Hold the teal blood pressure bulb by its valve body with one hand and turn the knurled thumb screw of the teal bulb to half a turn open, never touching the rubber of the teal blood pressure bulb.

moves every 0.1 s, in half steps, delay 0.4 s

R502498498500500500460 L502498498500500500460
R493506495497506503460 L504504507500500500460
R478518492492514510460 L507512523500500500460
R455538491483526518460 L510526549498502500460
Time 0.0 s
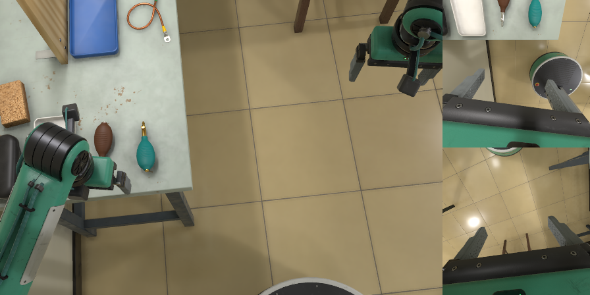C572 R572696348499600500400499508110e655653305 L439722306501600500600499493110e408701226

R432556490475538528464 L516538574496504499460
R415570487468546533500 L520548592494506499479
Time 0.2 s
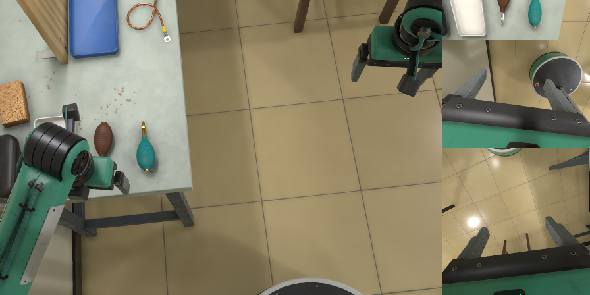C572 R572696348499600500400499508091e655653305 L439722306501600500600499493093e408701226

R411572486467550536500e490550519 L523552597493508497500e516430593
R413574486465552536500e492578522 L521552596491508498500e523416599
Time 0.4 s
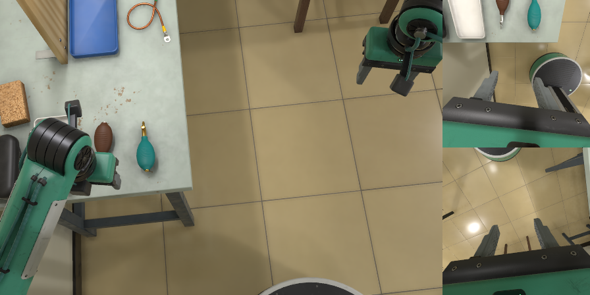C572 R567699347492600494402493518041e653657307 L440725311501600499600499492043e408698230

R413574484465552536500 L520552604491508498500e539400614
R418580491465552536500 L520560602490508500500e555404623
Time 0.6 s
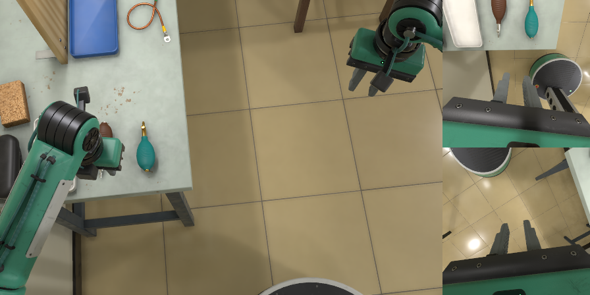C572 R558707346479597485408485535026e651664310 L442730321501600496600499490022e408694238

R421582492467554538500 L521566596491508498500e568418625
R427584493467554538500 L518572582494506499500e572442617
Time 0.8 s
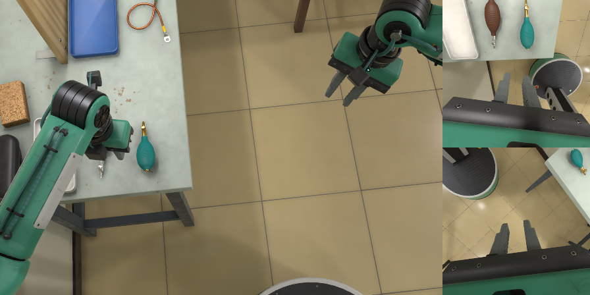C572 R549715345464591479418480554026e651670312 L444736331502600493599497487022e410686248

R435584493467552536500 L514580566496506499500e572466607
R442588496467550536500 L509580543e561482585
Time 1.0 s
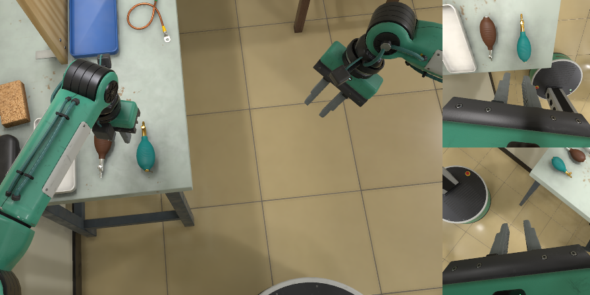C572 R542721344453585475428479566026e651676313 L445741339502599489599496485022e413680254

R451590498469550535500 L505568522500502500500e541500557
R461576498474544530500 L503550505e522512534
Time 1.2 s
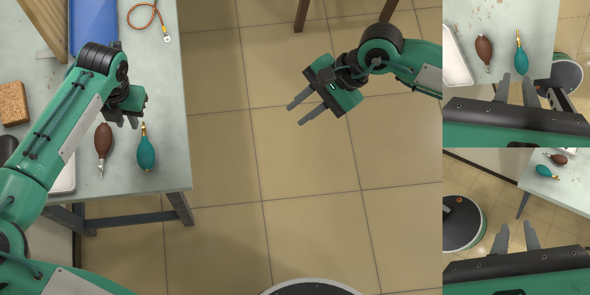C572 R532732344434572477450481585026e652691315 L447750351502599485598495482022e423669273

R473556498480532523500 L502536498e510514520
R485530499489518515500 L503520497e507510513
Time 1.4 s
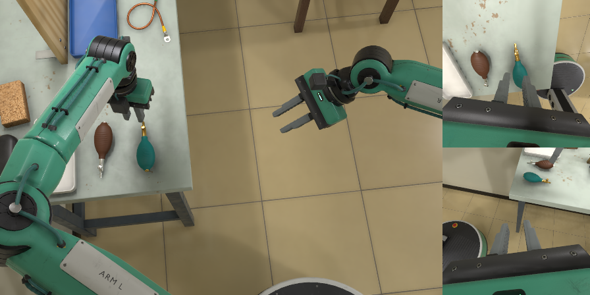C572 R527739344425563480464486592026e652696315 L448757356502599483598494481022e427667278

R498514498495508505500 Le506506509
hold
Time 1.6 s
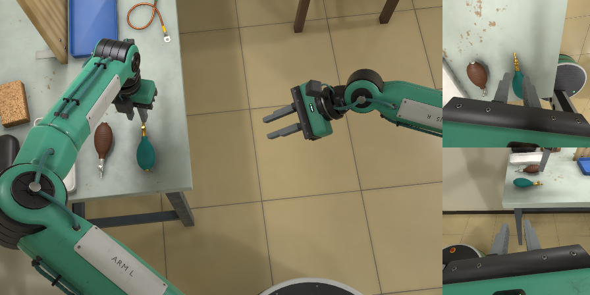C572 R521750344414550490485495599026e654711313 L448765358502599483598495481022e432668285

L502496498
hold
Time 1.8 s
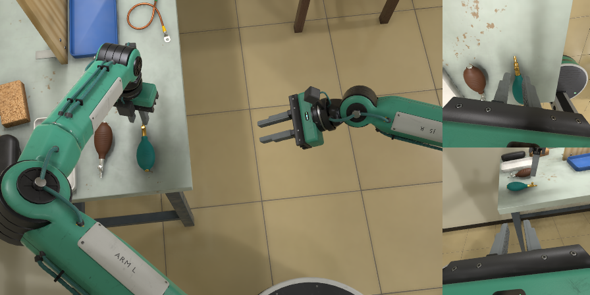C572 R519754344411544494493500600026e654716312 L448768358502599483598495480022e432668286

hold
L502496498
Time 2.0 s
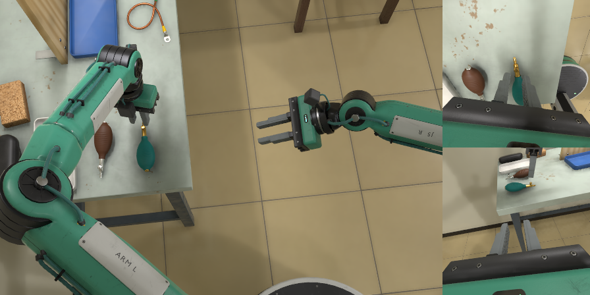C572 R519755344410544494494500600026e654717312 L449768358502599484598495480022e432668286

R501496496 L501494496
hold
R503496495
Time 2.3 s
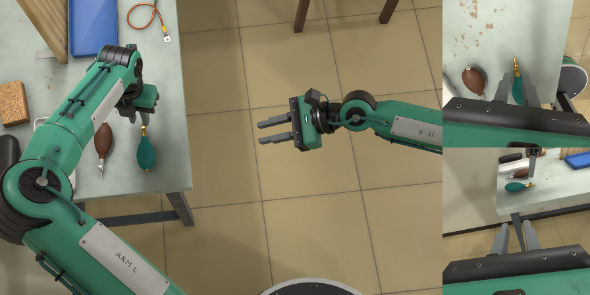C572 R519755344410544494494500600026e654717312 L449768358502599484598495480022e432668286

hold
hold
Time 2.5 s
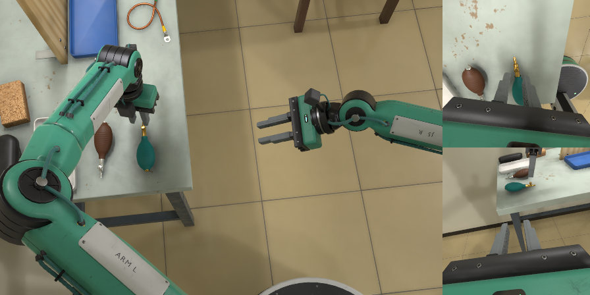C572 R519755344410544494494500600026e654716312 L449768358502599484598495480022e432668286

L503504497
L503512497e514498516
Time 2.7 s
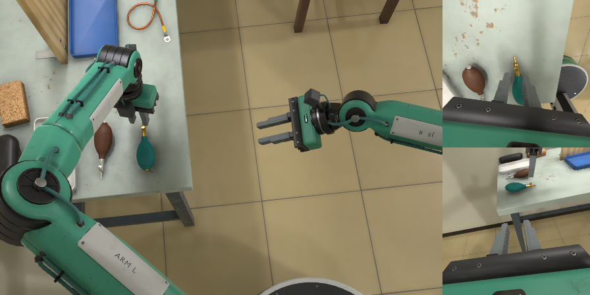C572 R519754344410544494494500600026e654716312 L448768357502599484598495480022e432668286

L503522497e519496522
L502530498e517504523
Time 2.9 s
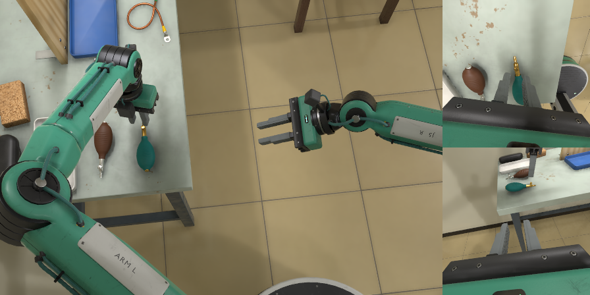C572 R519754344410544494494500600026e654716312 L448768357502599484598495480022e432668286

L501532496
L501528494
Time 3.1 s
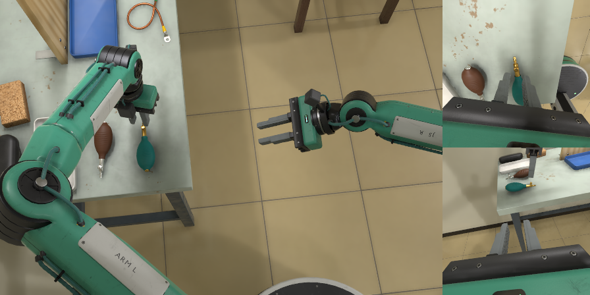C572 R519754344410544494494500600026e654716312 L449769357502599484598494480022e433668287

L503518495
L503508495
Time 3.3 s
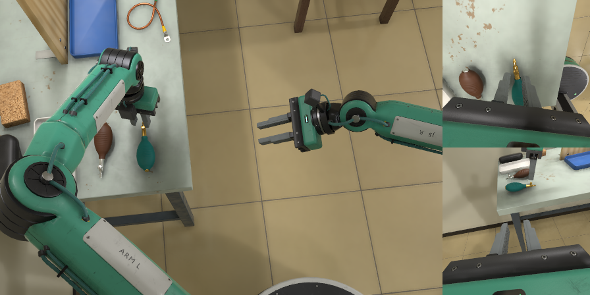C572 R519754344410544494494500600026e654716312 L449773357502599484598495480022e434668289

L502502498
R502498498
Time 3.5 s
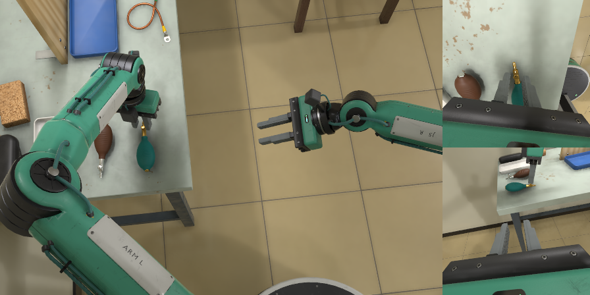C572 R519754344410544494494500600026e654716312 L449775357502599483598495480022e435668289

L502498498
L502496498500500500478
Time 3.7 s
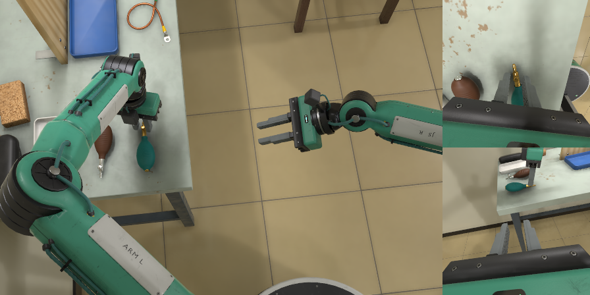C572 R519754344410544494494500600026e654716312 L449777357502599484598495480022e435670290

hold
hold
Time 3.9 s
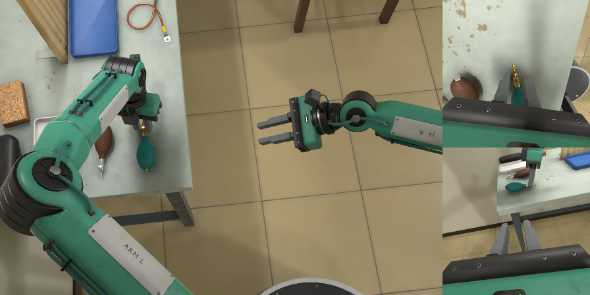C572 R519754344410544494494500600026e654716312 L449778357502599484598495480022e435670290

hold
hold
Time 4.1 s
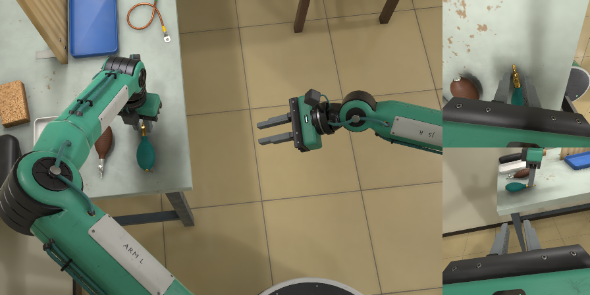C572 R519754344410544494494500600026e654716312 L449778357502599484598495480022e435670290

hold
L501492496506500501500
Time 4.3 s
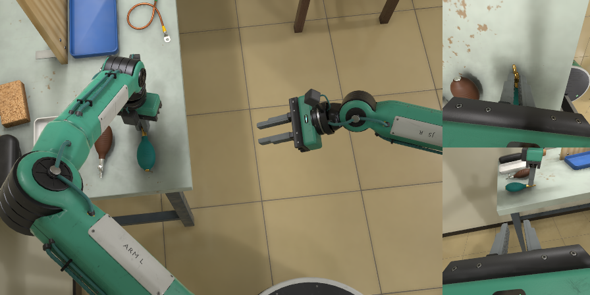C572 R519754344410544494494500600026e654716312 L449778357502599484598495480008e435670290

L503482495515502503500
L506466491523508503500
L512452489529514504500
L523456491527530500500
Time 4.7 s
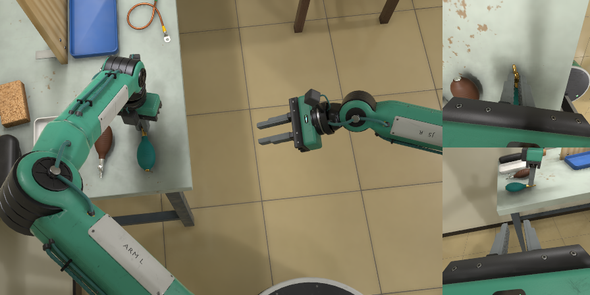C572 R519754344410544494494500600026e654716312 L449778357502599484598495480008e435670290

L532466495518544500500
L534478497512552499500
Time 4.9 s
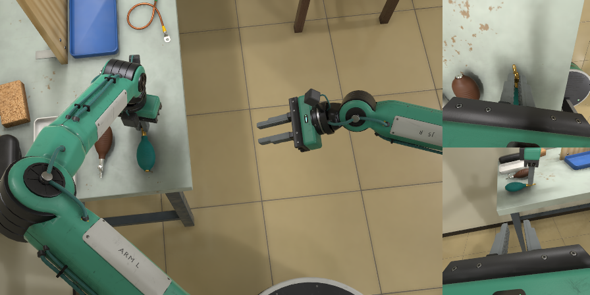C572 R519754344410544494494500600026e654716312 L449775356500600493597498478008e431667285

L533480493512552497500
L532482487511554496500
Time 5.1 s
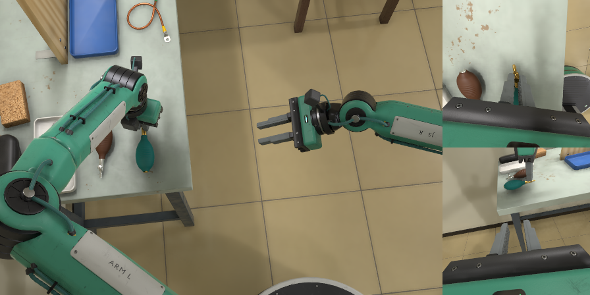C572 R519754344410544494494500600026e654716312 L451770355500600504595502468008e428664278

R497496497 L531482483511552496500
R485496495 L531484481511554494500
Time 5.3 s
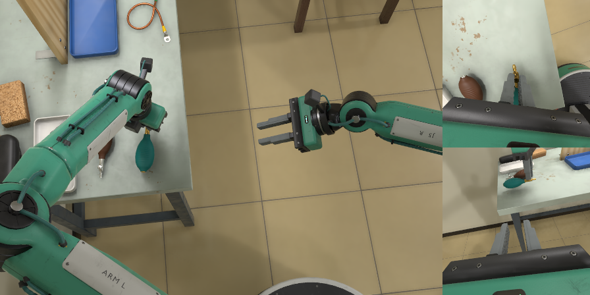C572 R519754344410544494494500600026e654716312 L455768355501600509587504451008e427664276

R464498493 L528486480509552494500
R436500489 L524488477509554492500
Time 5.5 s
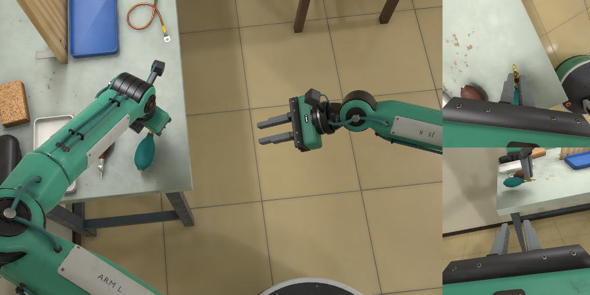C572 R519754344410544494494500600026e654716312 L458766355504599513576505436008e424665273

R415500485 L521488473509552492500
R401500484 L518488470508554490500
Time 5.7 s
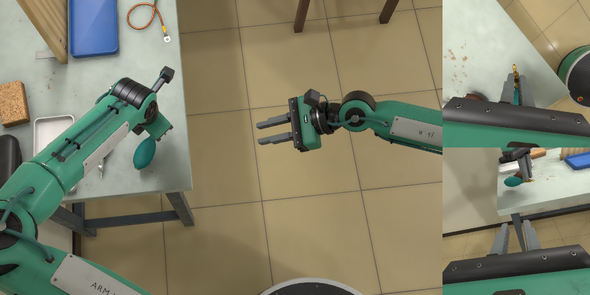C572 R518754344410544494494500600026e653716312 L461765353509598515562507422008e422667269

R401500484 L518488470508554490500
R411502486 L514488468506554489500
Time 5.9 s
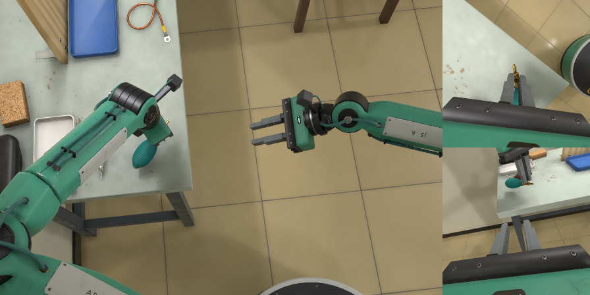C572 R512754343410544494494500600026e647716313 L464764351514598516546508412008e419669266

R424504488 L510488469504552489500
R434508490 L505488468503552487500
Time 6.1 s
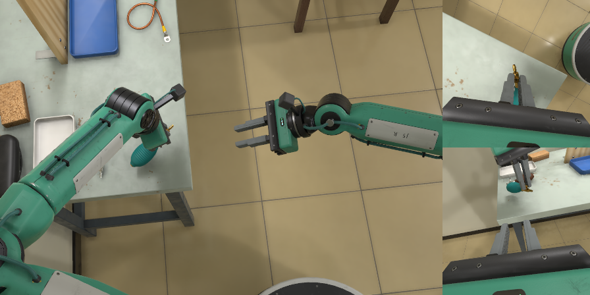C572 R504755342410544494493500600026e643716314 L465763349519597516533509406008e418671264

R445510491 L503488469503548487500
R458512495 L501488475503536487500
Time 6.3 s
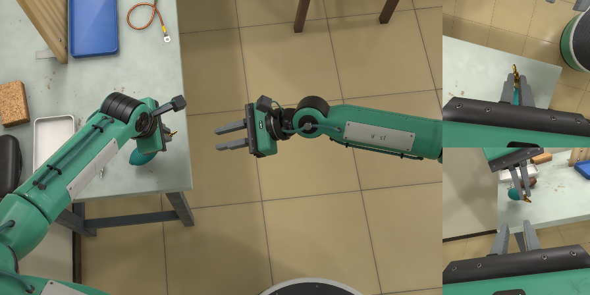C572 R491755340410544494493500600026e628716314 L467762345527595514510511401008e415676259

R472508496 L499488484501522487500
R487504497
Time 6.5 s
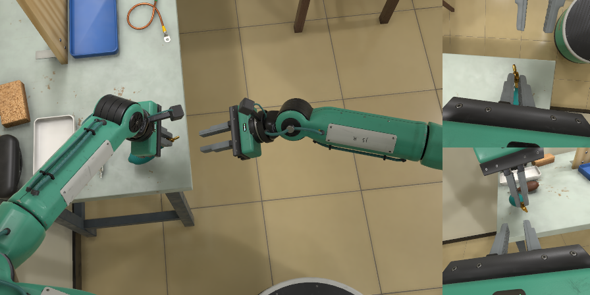C572 R484756339410544494493500600026e621717314 L467761342534594509491512401008e413679256

R498500498
L502496498
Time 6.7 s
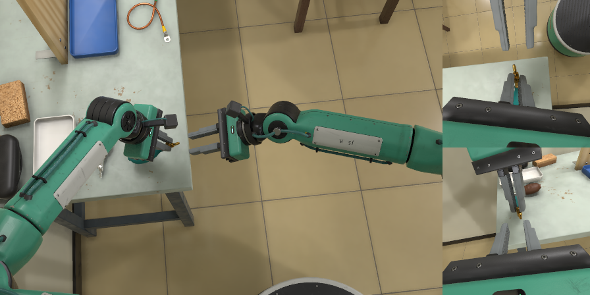C572 R479758339410544494493500600026e615718312 L467760339539592505478514403008e412681254

hold
hold
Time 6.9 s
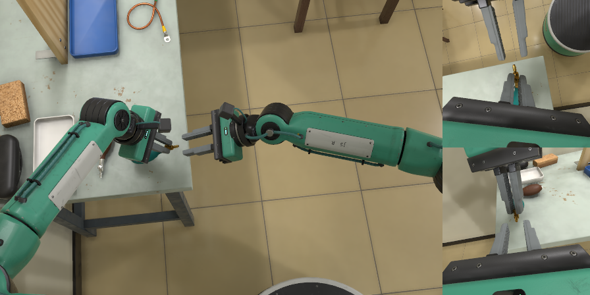C572 R477758339410544494493500600026e613719312 L467759338543590503475515404008e412682253

R497500497
R491504496
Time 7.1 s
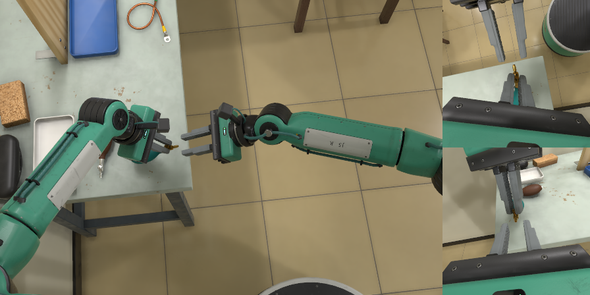C572 R477759339410544494494500600026e613719312 L467759338543590503475515404008e412682253

R481508496
R474512495
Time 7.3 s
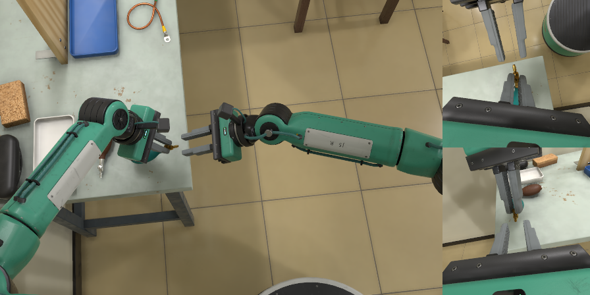C572 R477759339410544494494500600026e613719312 L467759338542590503475515404008e412682253

R472512494
R472512496
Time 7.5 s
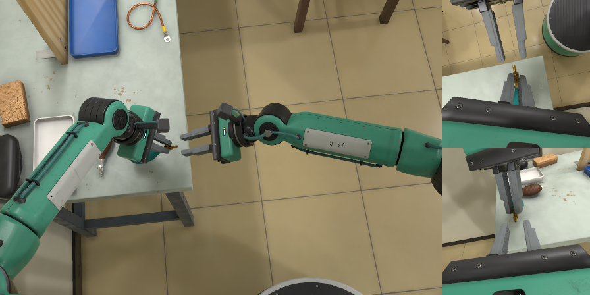C572 R476759339410544494494500600026e612720311 L467759338542590503475515404008e412682253

R477510497
R483506496
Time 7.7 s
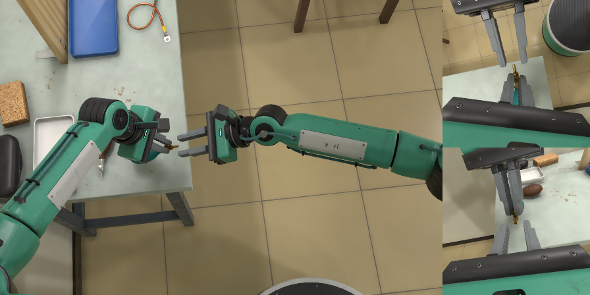C572 R474760338410544494493500600026e611720311 L467759338542591503475515404008e412682253

R489502498
R493500497
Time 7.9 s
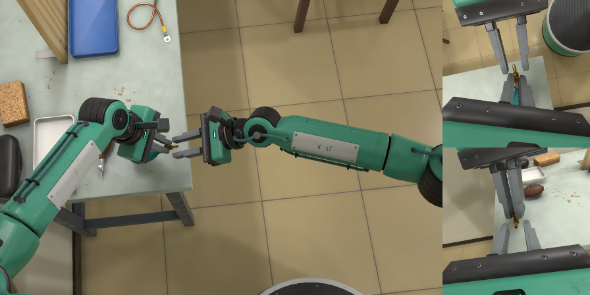C572 R470762338410544494494500600026e605722309 L467759338542590503475515404008e412682253

hold
R502498498
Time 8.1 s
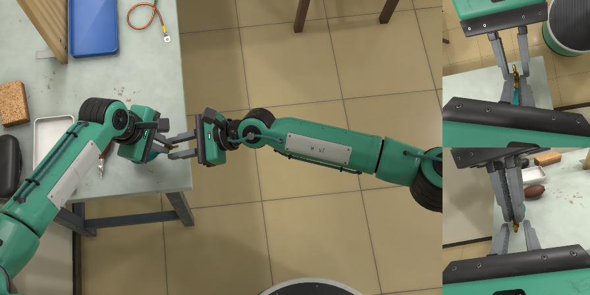C572 R468763338410544494494500600026e603723308 L467759338542590503475515404008e412682253

R503498497502502500474
hold
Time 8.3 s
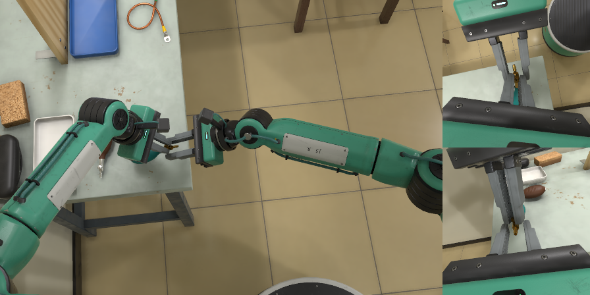C572 R466764338410544494494500600026e602724307 L467759338542591503475515404008e412682253

hold
R502498498
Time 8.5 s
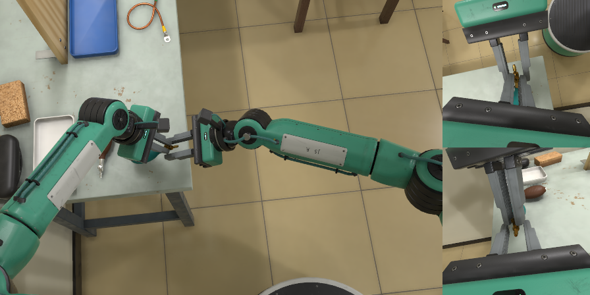C572 R466764338410544494494500600026e602724307 L467759338542590503475515404008e412682253

hold
hold
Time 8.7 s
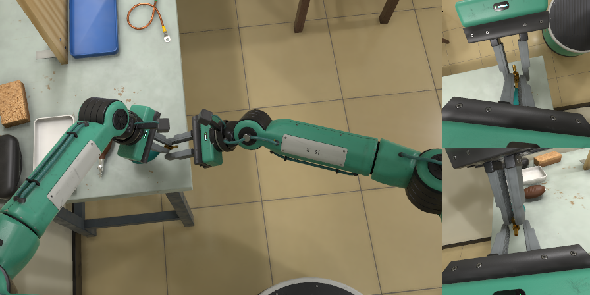C572 R466764338410544495494499600010e602723308 L467759338542590503475515404008e412682253

hold
hold
hold
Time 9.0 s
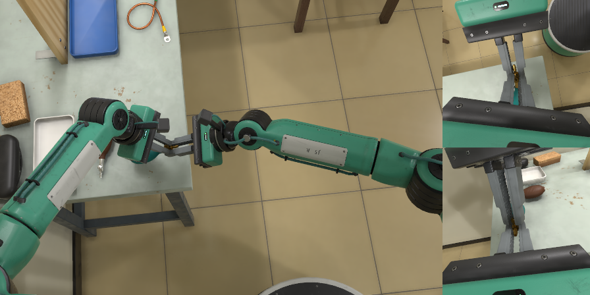C572 R466764338410544495494499600010e602723308 L467759338542590503475515404008e412682253

R503496497
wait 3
L502498498494488501500
L502498498488472501500
L502496498477452499500
L502496498471436498500
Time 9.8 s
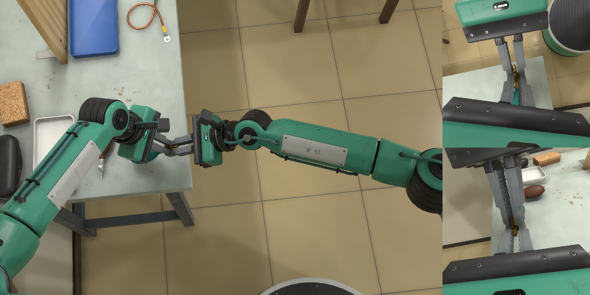C572 R467764338411544495494499600010e602723308 L467759338542590503475515404008e412682253

L502498498467428499500
L502498498465424499500
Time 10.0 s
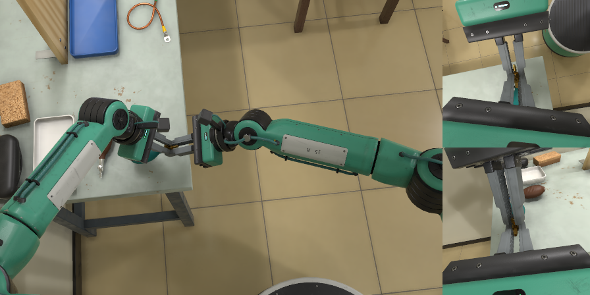C572 R467764338411544495494500600010e602723308 L467759338542591503480512403008e412681253

L502498498463418498500
L500496498461418498500
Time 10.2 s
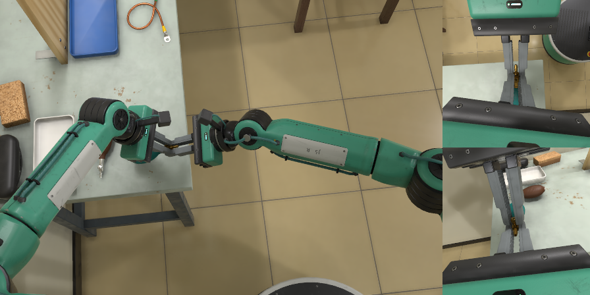C572 R467764338411544495494500600010e602723308 L467759338542591503494506400008e412681253

L500496498461418498500
L502498498463418498500
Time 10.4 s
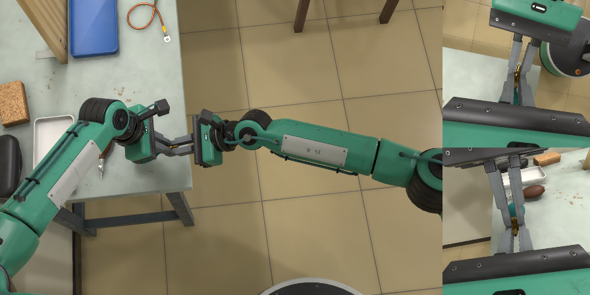C572 R467764338411544495494499600010e602723308 L467759338542591503520494402008e412680254

L502498498463418498500e506486509
L502498498463418500500
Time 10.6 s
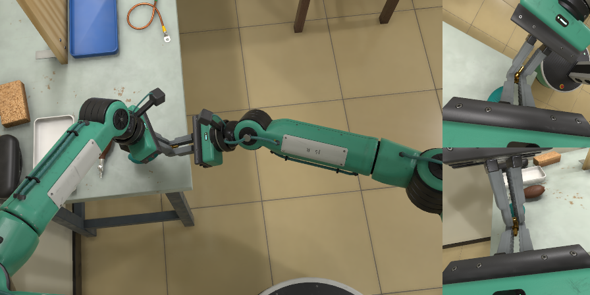C572 R467764338411544495494499600010e602723308 L467759338543590503553478418008e413678254

L500498498463420500500
L500496498463418498500
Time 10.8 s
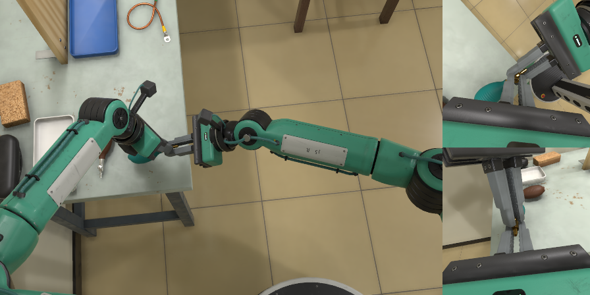C572 R466764338411544495495500600010e602723308 L467759338543590503569469435008e413677255

L500498498461418498500
L500498498461418500500
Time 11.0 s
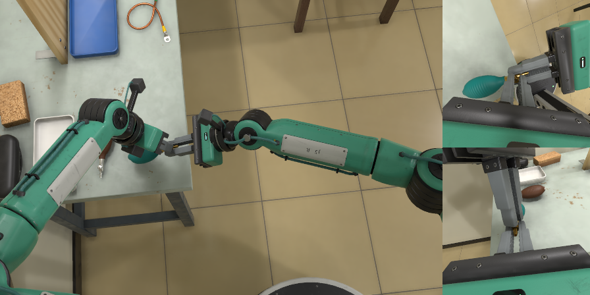C572 R466764338411544495494499600010e602723308 L467759338543590503587460470008e414674255

L500498498463418500500
L502498498463420500500
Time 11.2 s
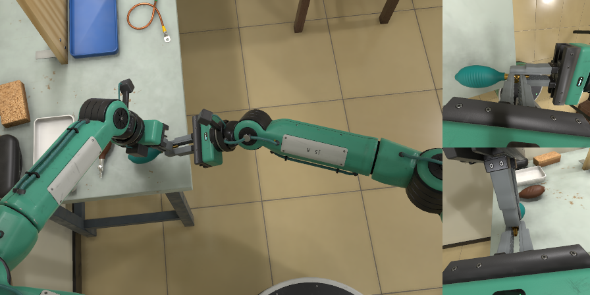C572 R466764338411544495494499600010e602723308 L467759338543590503590457502008e415672256

L499498496465422499500
L499498496467428499500
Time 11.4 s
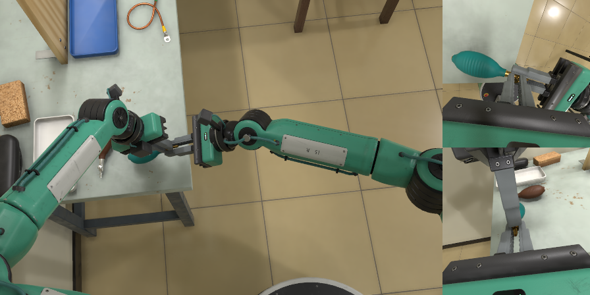C572 R466764338411544495495500600010e602723308 L467759338543590503584459535008e416669257

L500498498473444500500
L500498498482460500500
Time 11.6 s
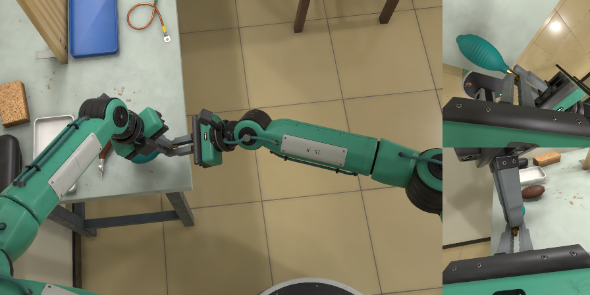C572 R466764338411544495494500600010e602723308 L467759338543590503569465563008e417665258

L500498498490480502500
hold
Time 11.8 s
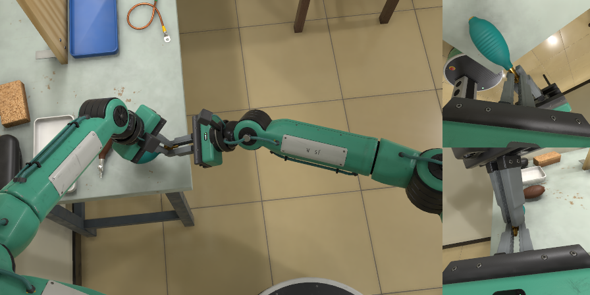C572 R466764338411544495494500600010e602723308 L467759338543590503549474583008e419662259

hold
hold
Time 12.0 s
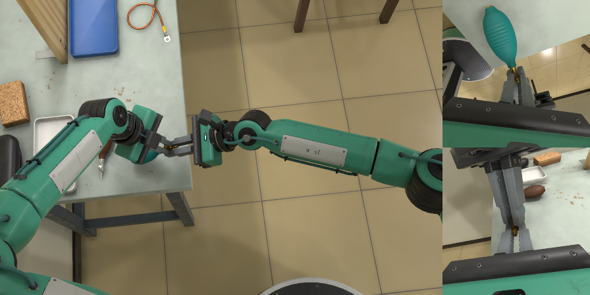C572 R466764338411544495494500600010e602723308 L467759338543590503535480592008e420661260

R505498497500500502516
hold
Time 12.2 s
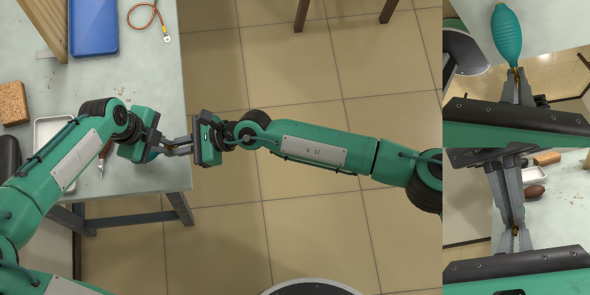C572 R466764338411544495494500600010e602723308 L467759338543590503526484595008e421659261

hold
hold
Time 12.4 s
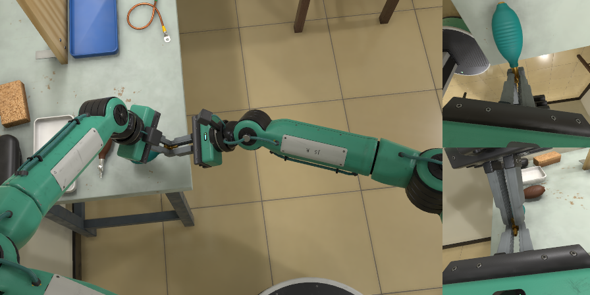C572 R466764338411544495495500600010e602723308 L467759338543590503526485595008e421659261

R508494498
R520488500
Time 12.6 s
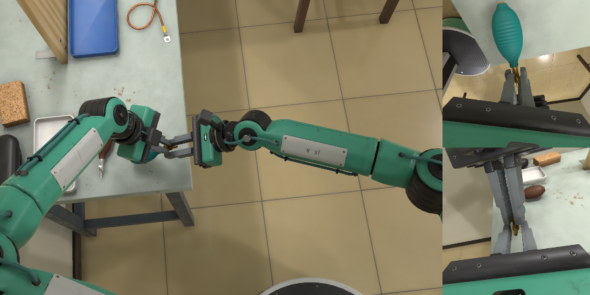C572 R467764338410544495495500600026e602724308 L466759338542591503526485595008e421659261

R541478501
R560468502 L503496497
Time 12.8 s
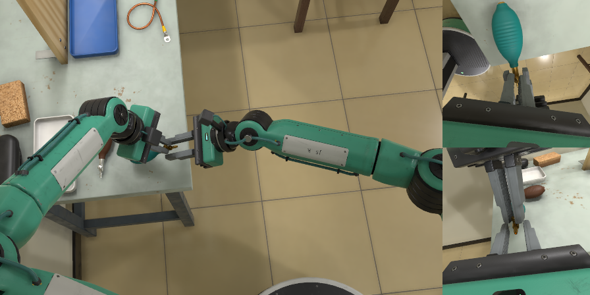C572 R467764338410544495495500600026e602724308 L467759338542591503526485595008e421659261

R580462503 L504498499500496502500
R599462503e595462525 L505502503500490508500
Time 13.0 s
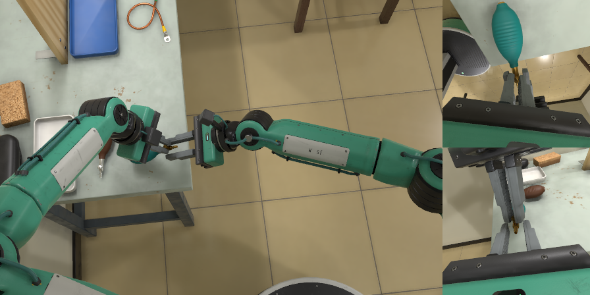C572 R468763338410544495495500600026e604723309 L466759338542591503527485595008e421659261

R612468509e608474516 L506506509499480513500
R619480511 L504506520497466515500
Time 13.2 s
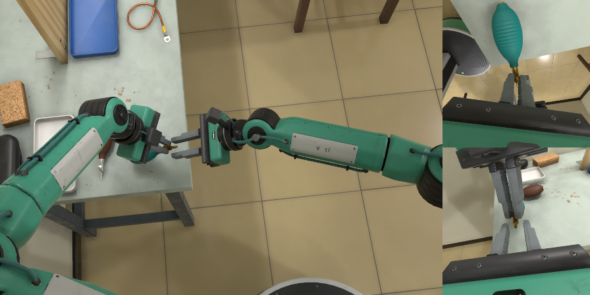C572 R474760339410544496495499600026e611720311 L467759338542591503527485595008e421659261

R619492513 L499506525497456513500
R617498514 L496506528497450513500
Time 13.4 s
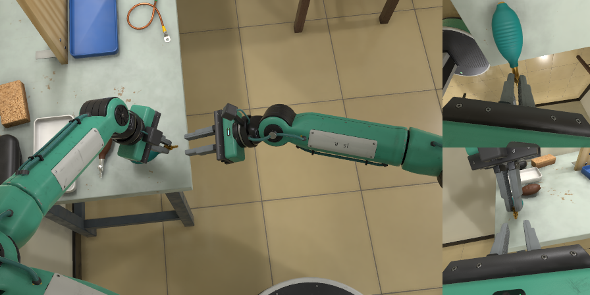C572 R484757339410544496495499600026e621716314 L467760339540592504524485596008e422658262

R601498511 L489508527495448513500e546466543
R575498508 L487508527495448513500e539480541
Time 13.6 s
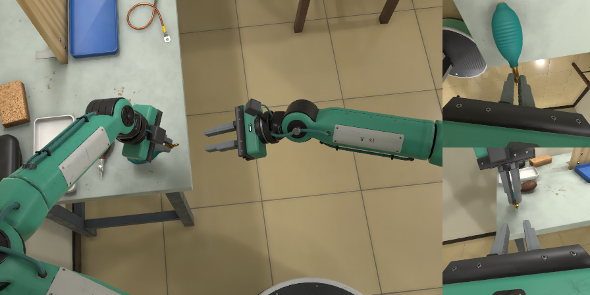C572 R496754341410544496495499600026e633714315 L467761341535594507513488598008e426653266

R546498504 L483508526493448514500e531492538
R520500500 L478508523492450512500e529498539
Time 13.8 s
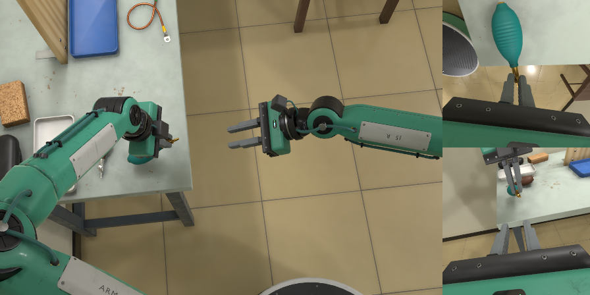C572 R509754342410544496495499600026e645715314 L467762344529595511496489599008e430648270

L478510521490450510500e526502537
L476512522490448510500e527506541
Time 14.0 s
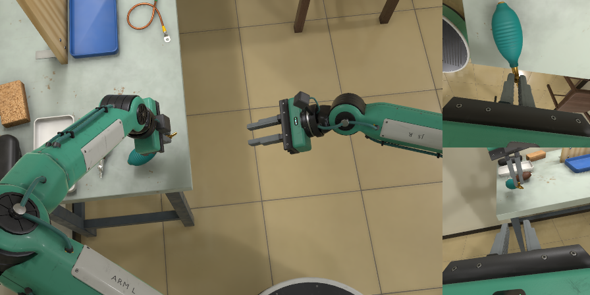C572 R517754344410544496495499600026e652716312 L465763347522597514478491597008e434646274

L473514518488448511500e523512540
L470516515488448509500e523516540
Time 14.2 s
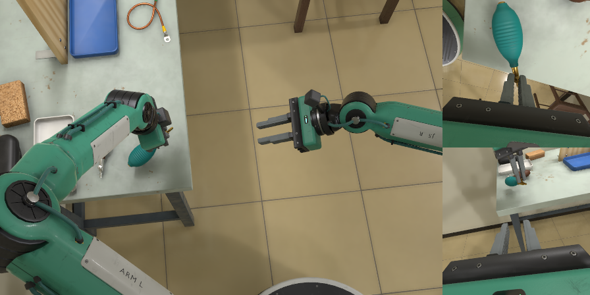C572 R519754344410544495495499600026e654716312 L463764350515598514460493592008e437645277

L470524513485452507500e530520547
L474532512479458509500e533532556
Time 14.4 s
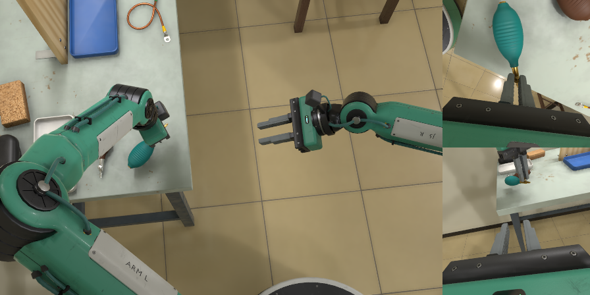C572 R519754344410544495495500600026e655716312 L460766352509599512444495583008e440645281

L484538510475470509500e522550557
L493534506475486507500e517554550
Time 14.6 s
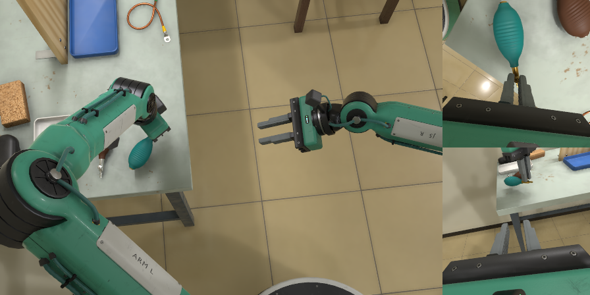C572 R520754344410544495495500600026e655716312 L457768354504600509429497571008e442647284

L498526500478496505500e517546541
L504514499484500503500e510536528
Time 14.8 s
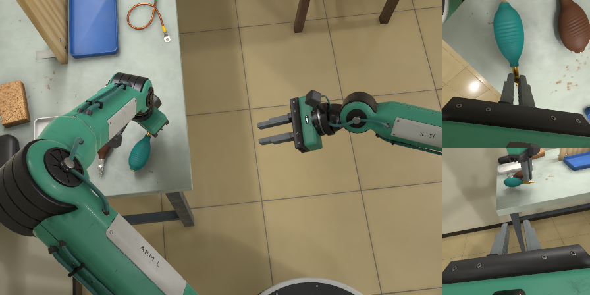C572 R519754344410544495495500600026e654716312 L454771356501600502419500559008e445649290

L503504497490502502500e504526518
hold
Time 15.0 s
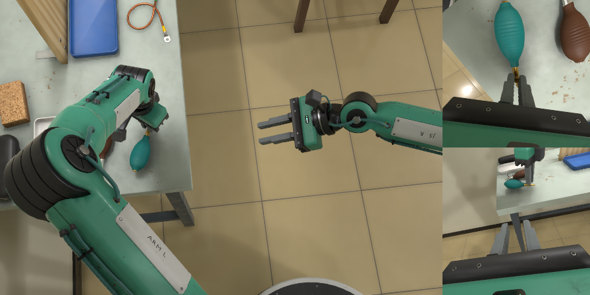C572 R520754344410544495495500600026e654716312 L453775357499600495416502554008e446652292

hold
hold
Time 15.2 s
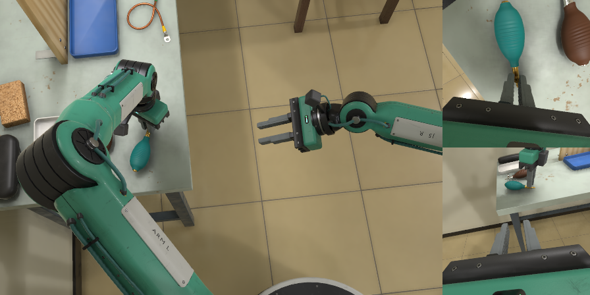C572 R519754344410544495494500600026e654716312 L453777357497599486415505553008e448658297

L502498498500500500512
hold
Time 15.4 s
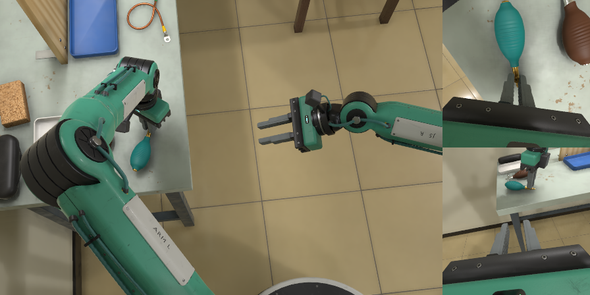C572 R519754344410544495494500600026e654716312 L453778357497599484416506553008e448659298

hold
hold
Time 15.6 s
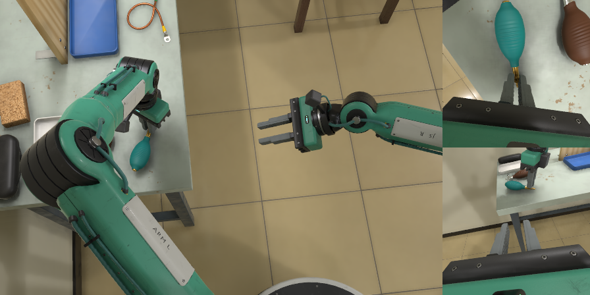C572 R519754344410544495494500600026e654716312 L453778357497599484416506553008e448659298

L502488500
L502474502
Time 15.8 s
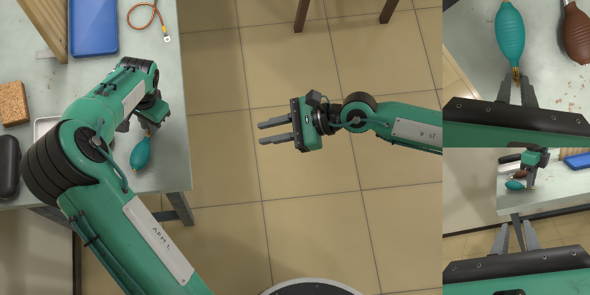C572 R519754344410544495494500600026e654716312 L453778357497599484416506553020e448659298

L503454503
L503434503
L502418502
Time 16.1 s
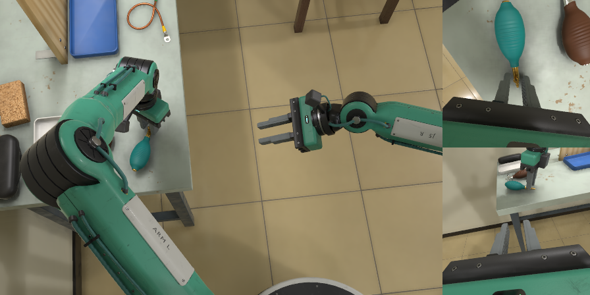C572 R519754344410544495494500600026e654716312 L453778357497599484416506553020e448659298

L502414500e488472472
L502426498e482486473
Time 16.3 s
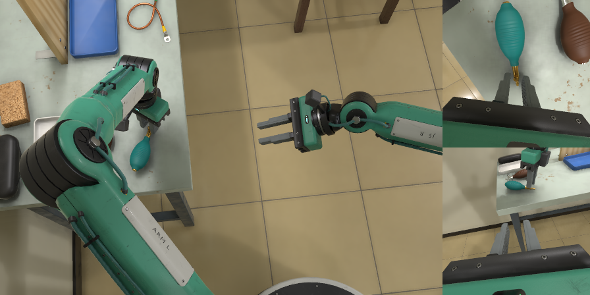C572 R519754344410544495494500600026e654716312 L453776357497599484416506553020e448658297

L500444498e490492484
L502466498e499494494
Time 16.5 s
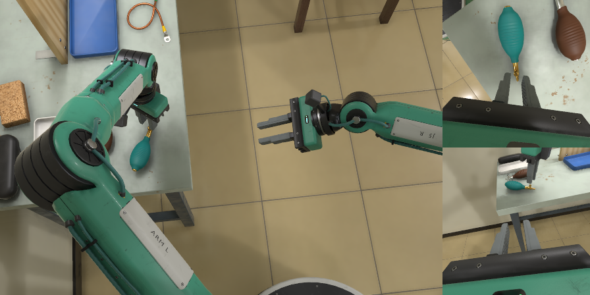C572 R519754344410544495494500600026e654716312 L453767358497599484416506554020e447652293

L502484500e503500503
Le504504507
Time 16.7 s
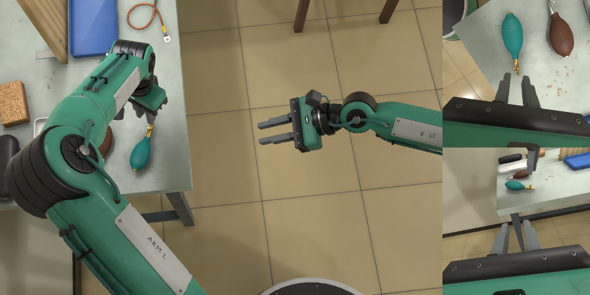C572 R520754344410544495494500600026e654716312 L453761358497599484416506554020e446650292

L502498498500500502500
hold
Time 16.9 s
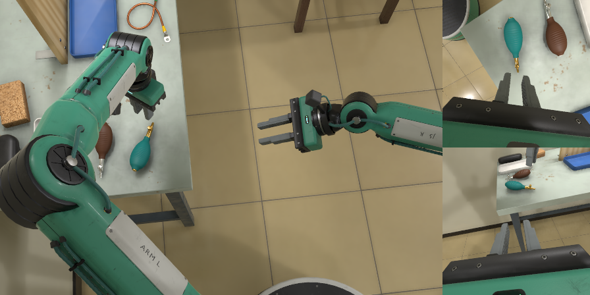C572 R519754344410544495494500600026e654717312 L453754358497599484416506553020e444648288

hold
L502496498
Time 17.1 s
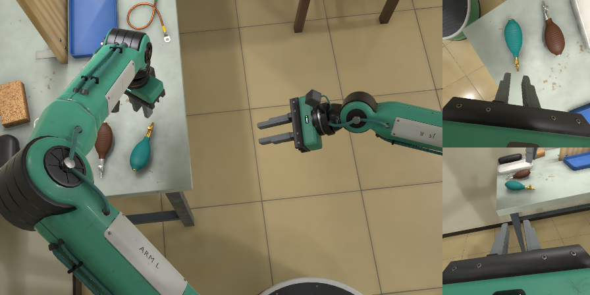C572 R519754344410544495494500600026e654717312 L453753358497599484416506553020e444648288

hold
hold
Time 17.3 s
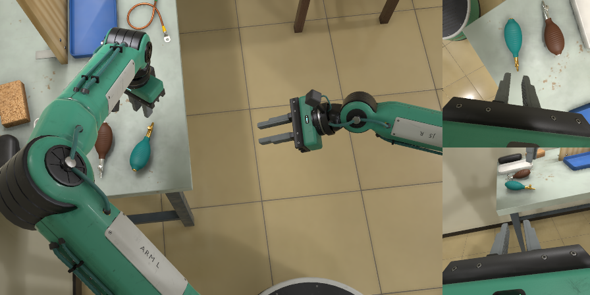C572 R519754344410544495494500600026e654716312 L453753358497599484416506553020e445648288

hold
hold
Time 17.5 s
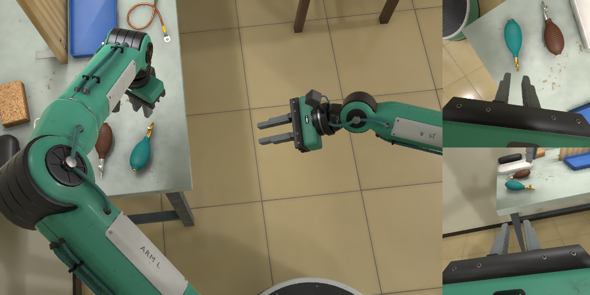C572 R519754344410544495494500600026e654716312 L453753358496599484416506553020e445648288

hold
hold
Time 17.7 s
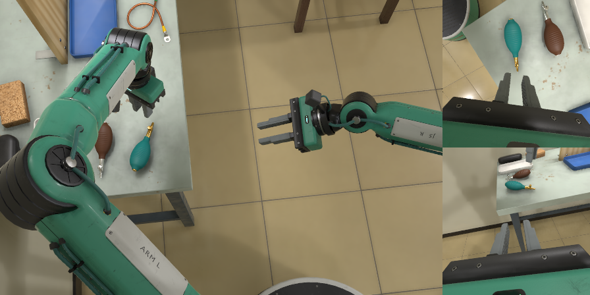C572 R519754344410544495494500600026e654716312 L453753358496599484416506553020e445648288

hold
hold
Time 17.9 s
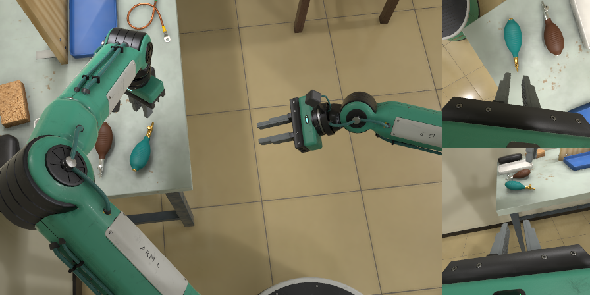C572 R519754344410544495494500600026e654716312 L453753358496599484416506553020e445648288

hold
hold
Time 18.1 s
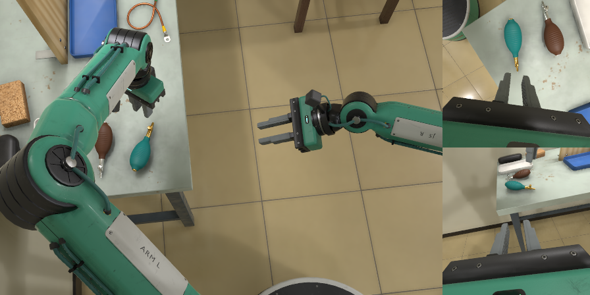C572 R519754344410544495494500600026e654716312 L453753358496599484416506553020e445648288

done
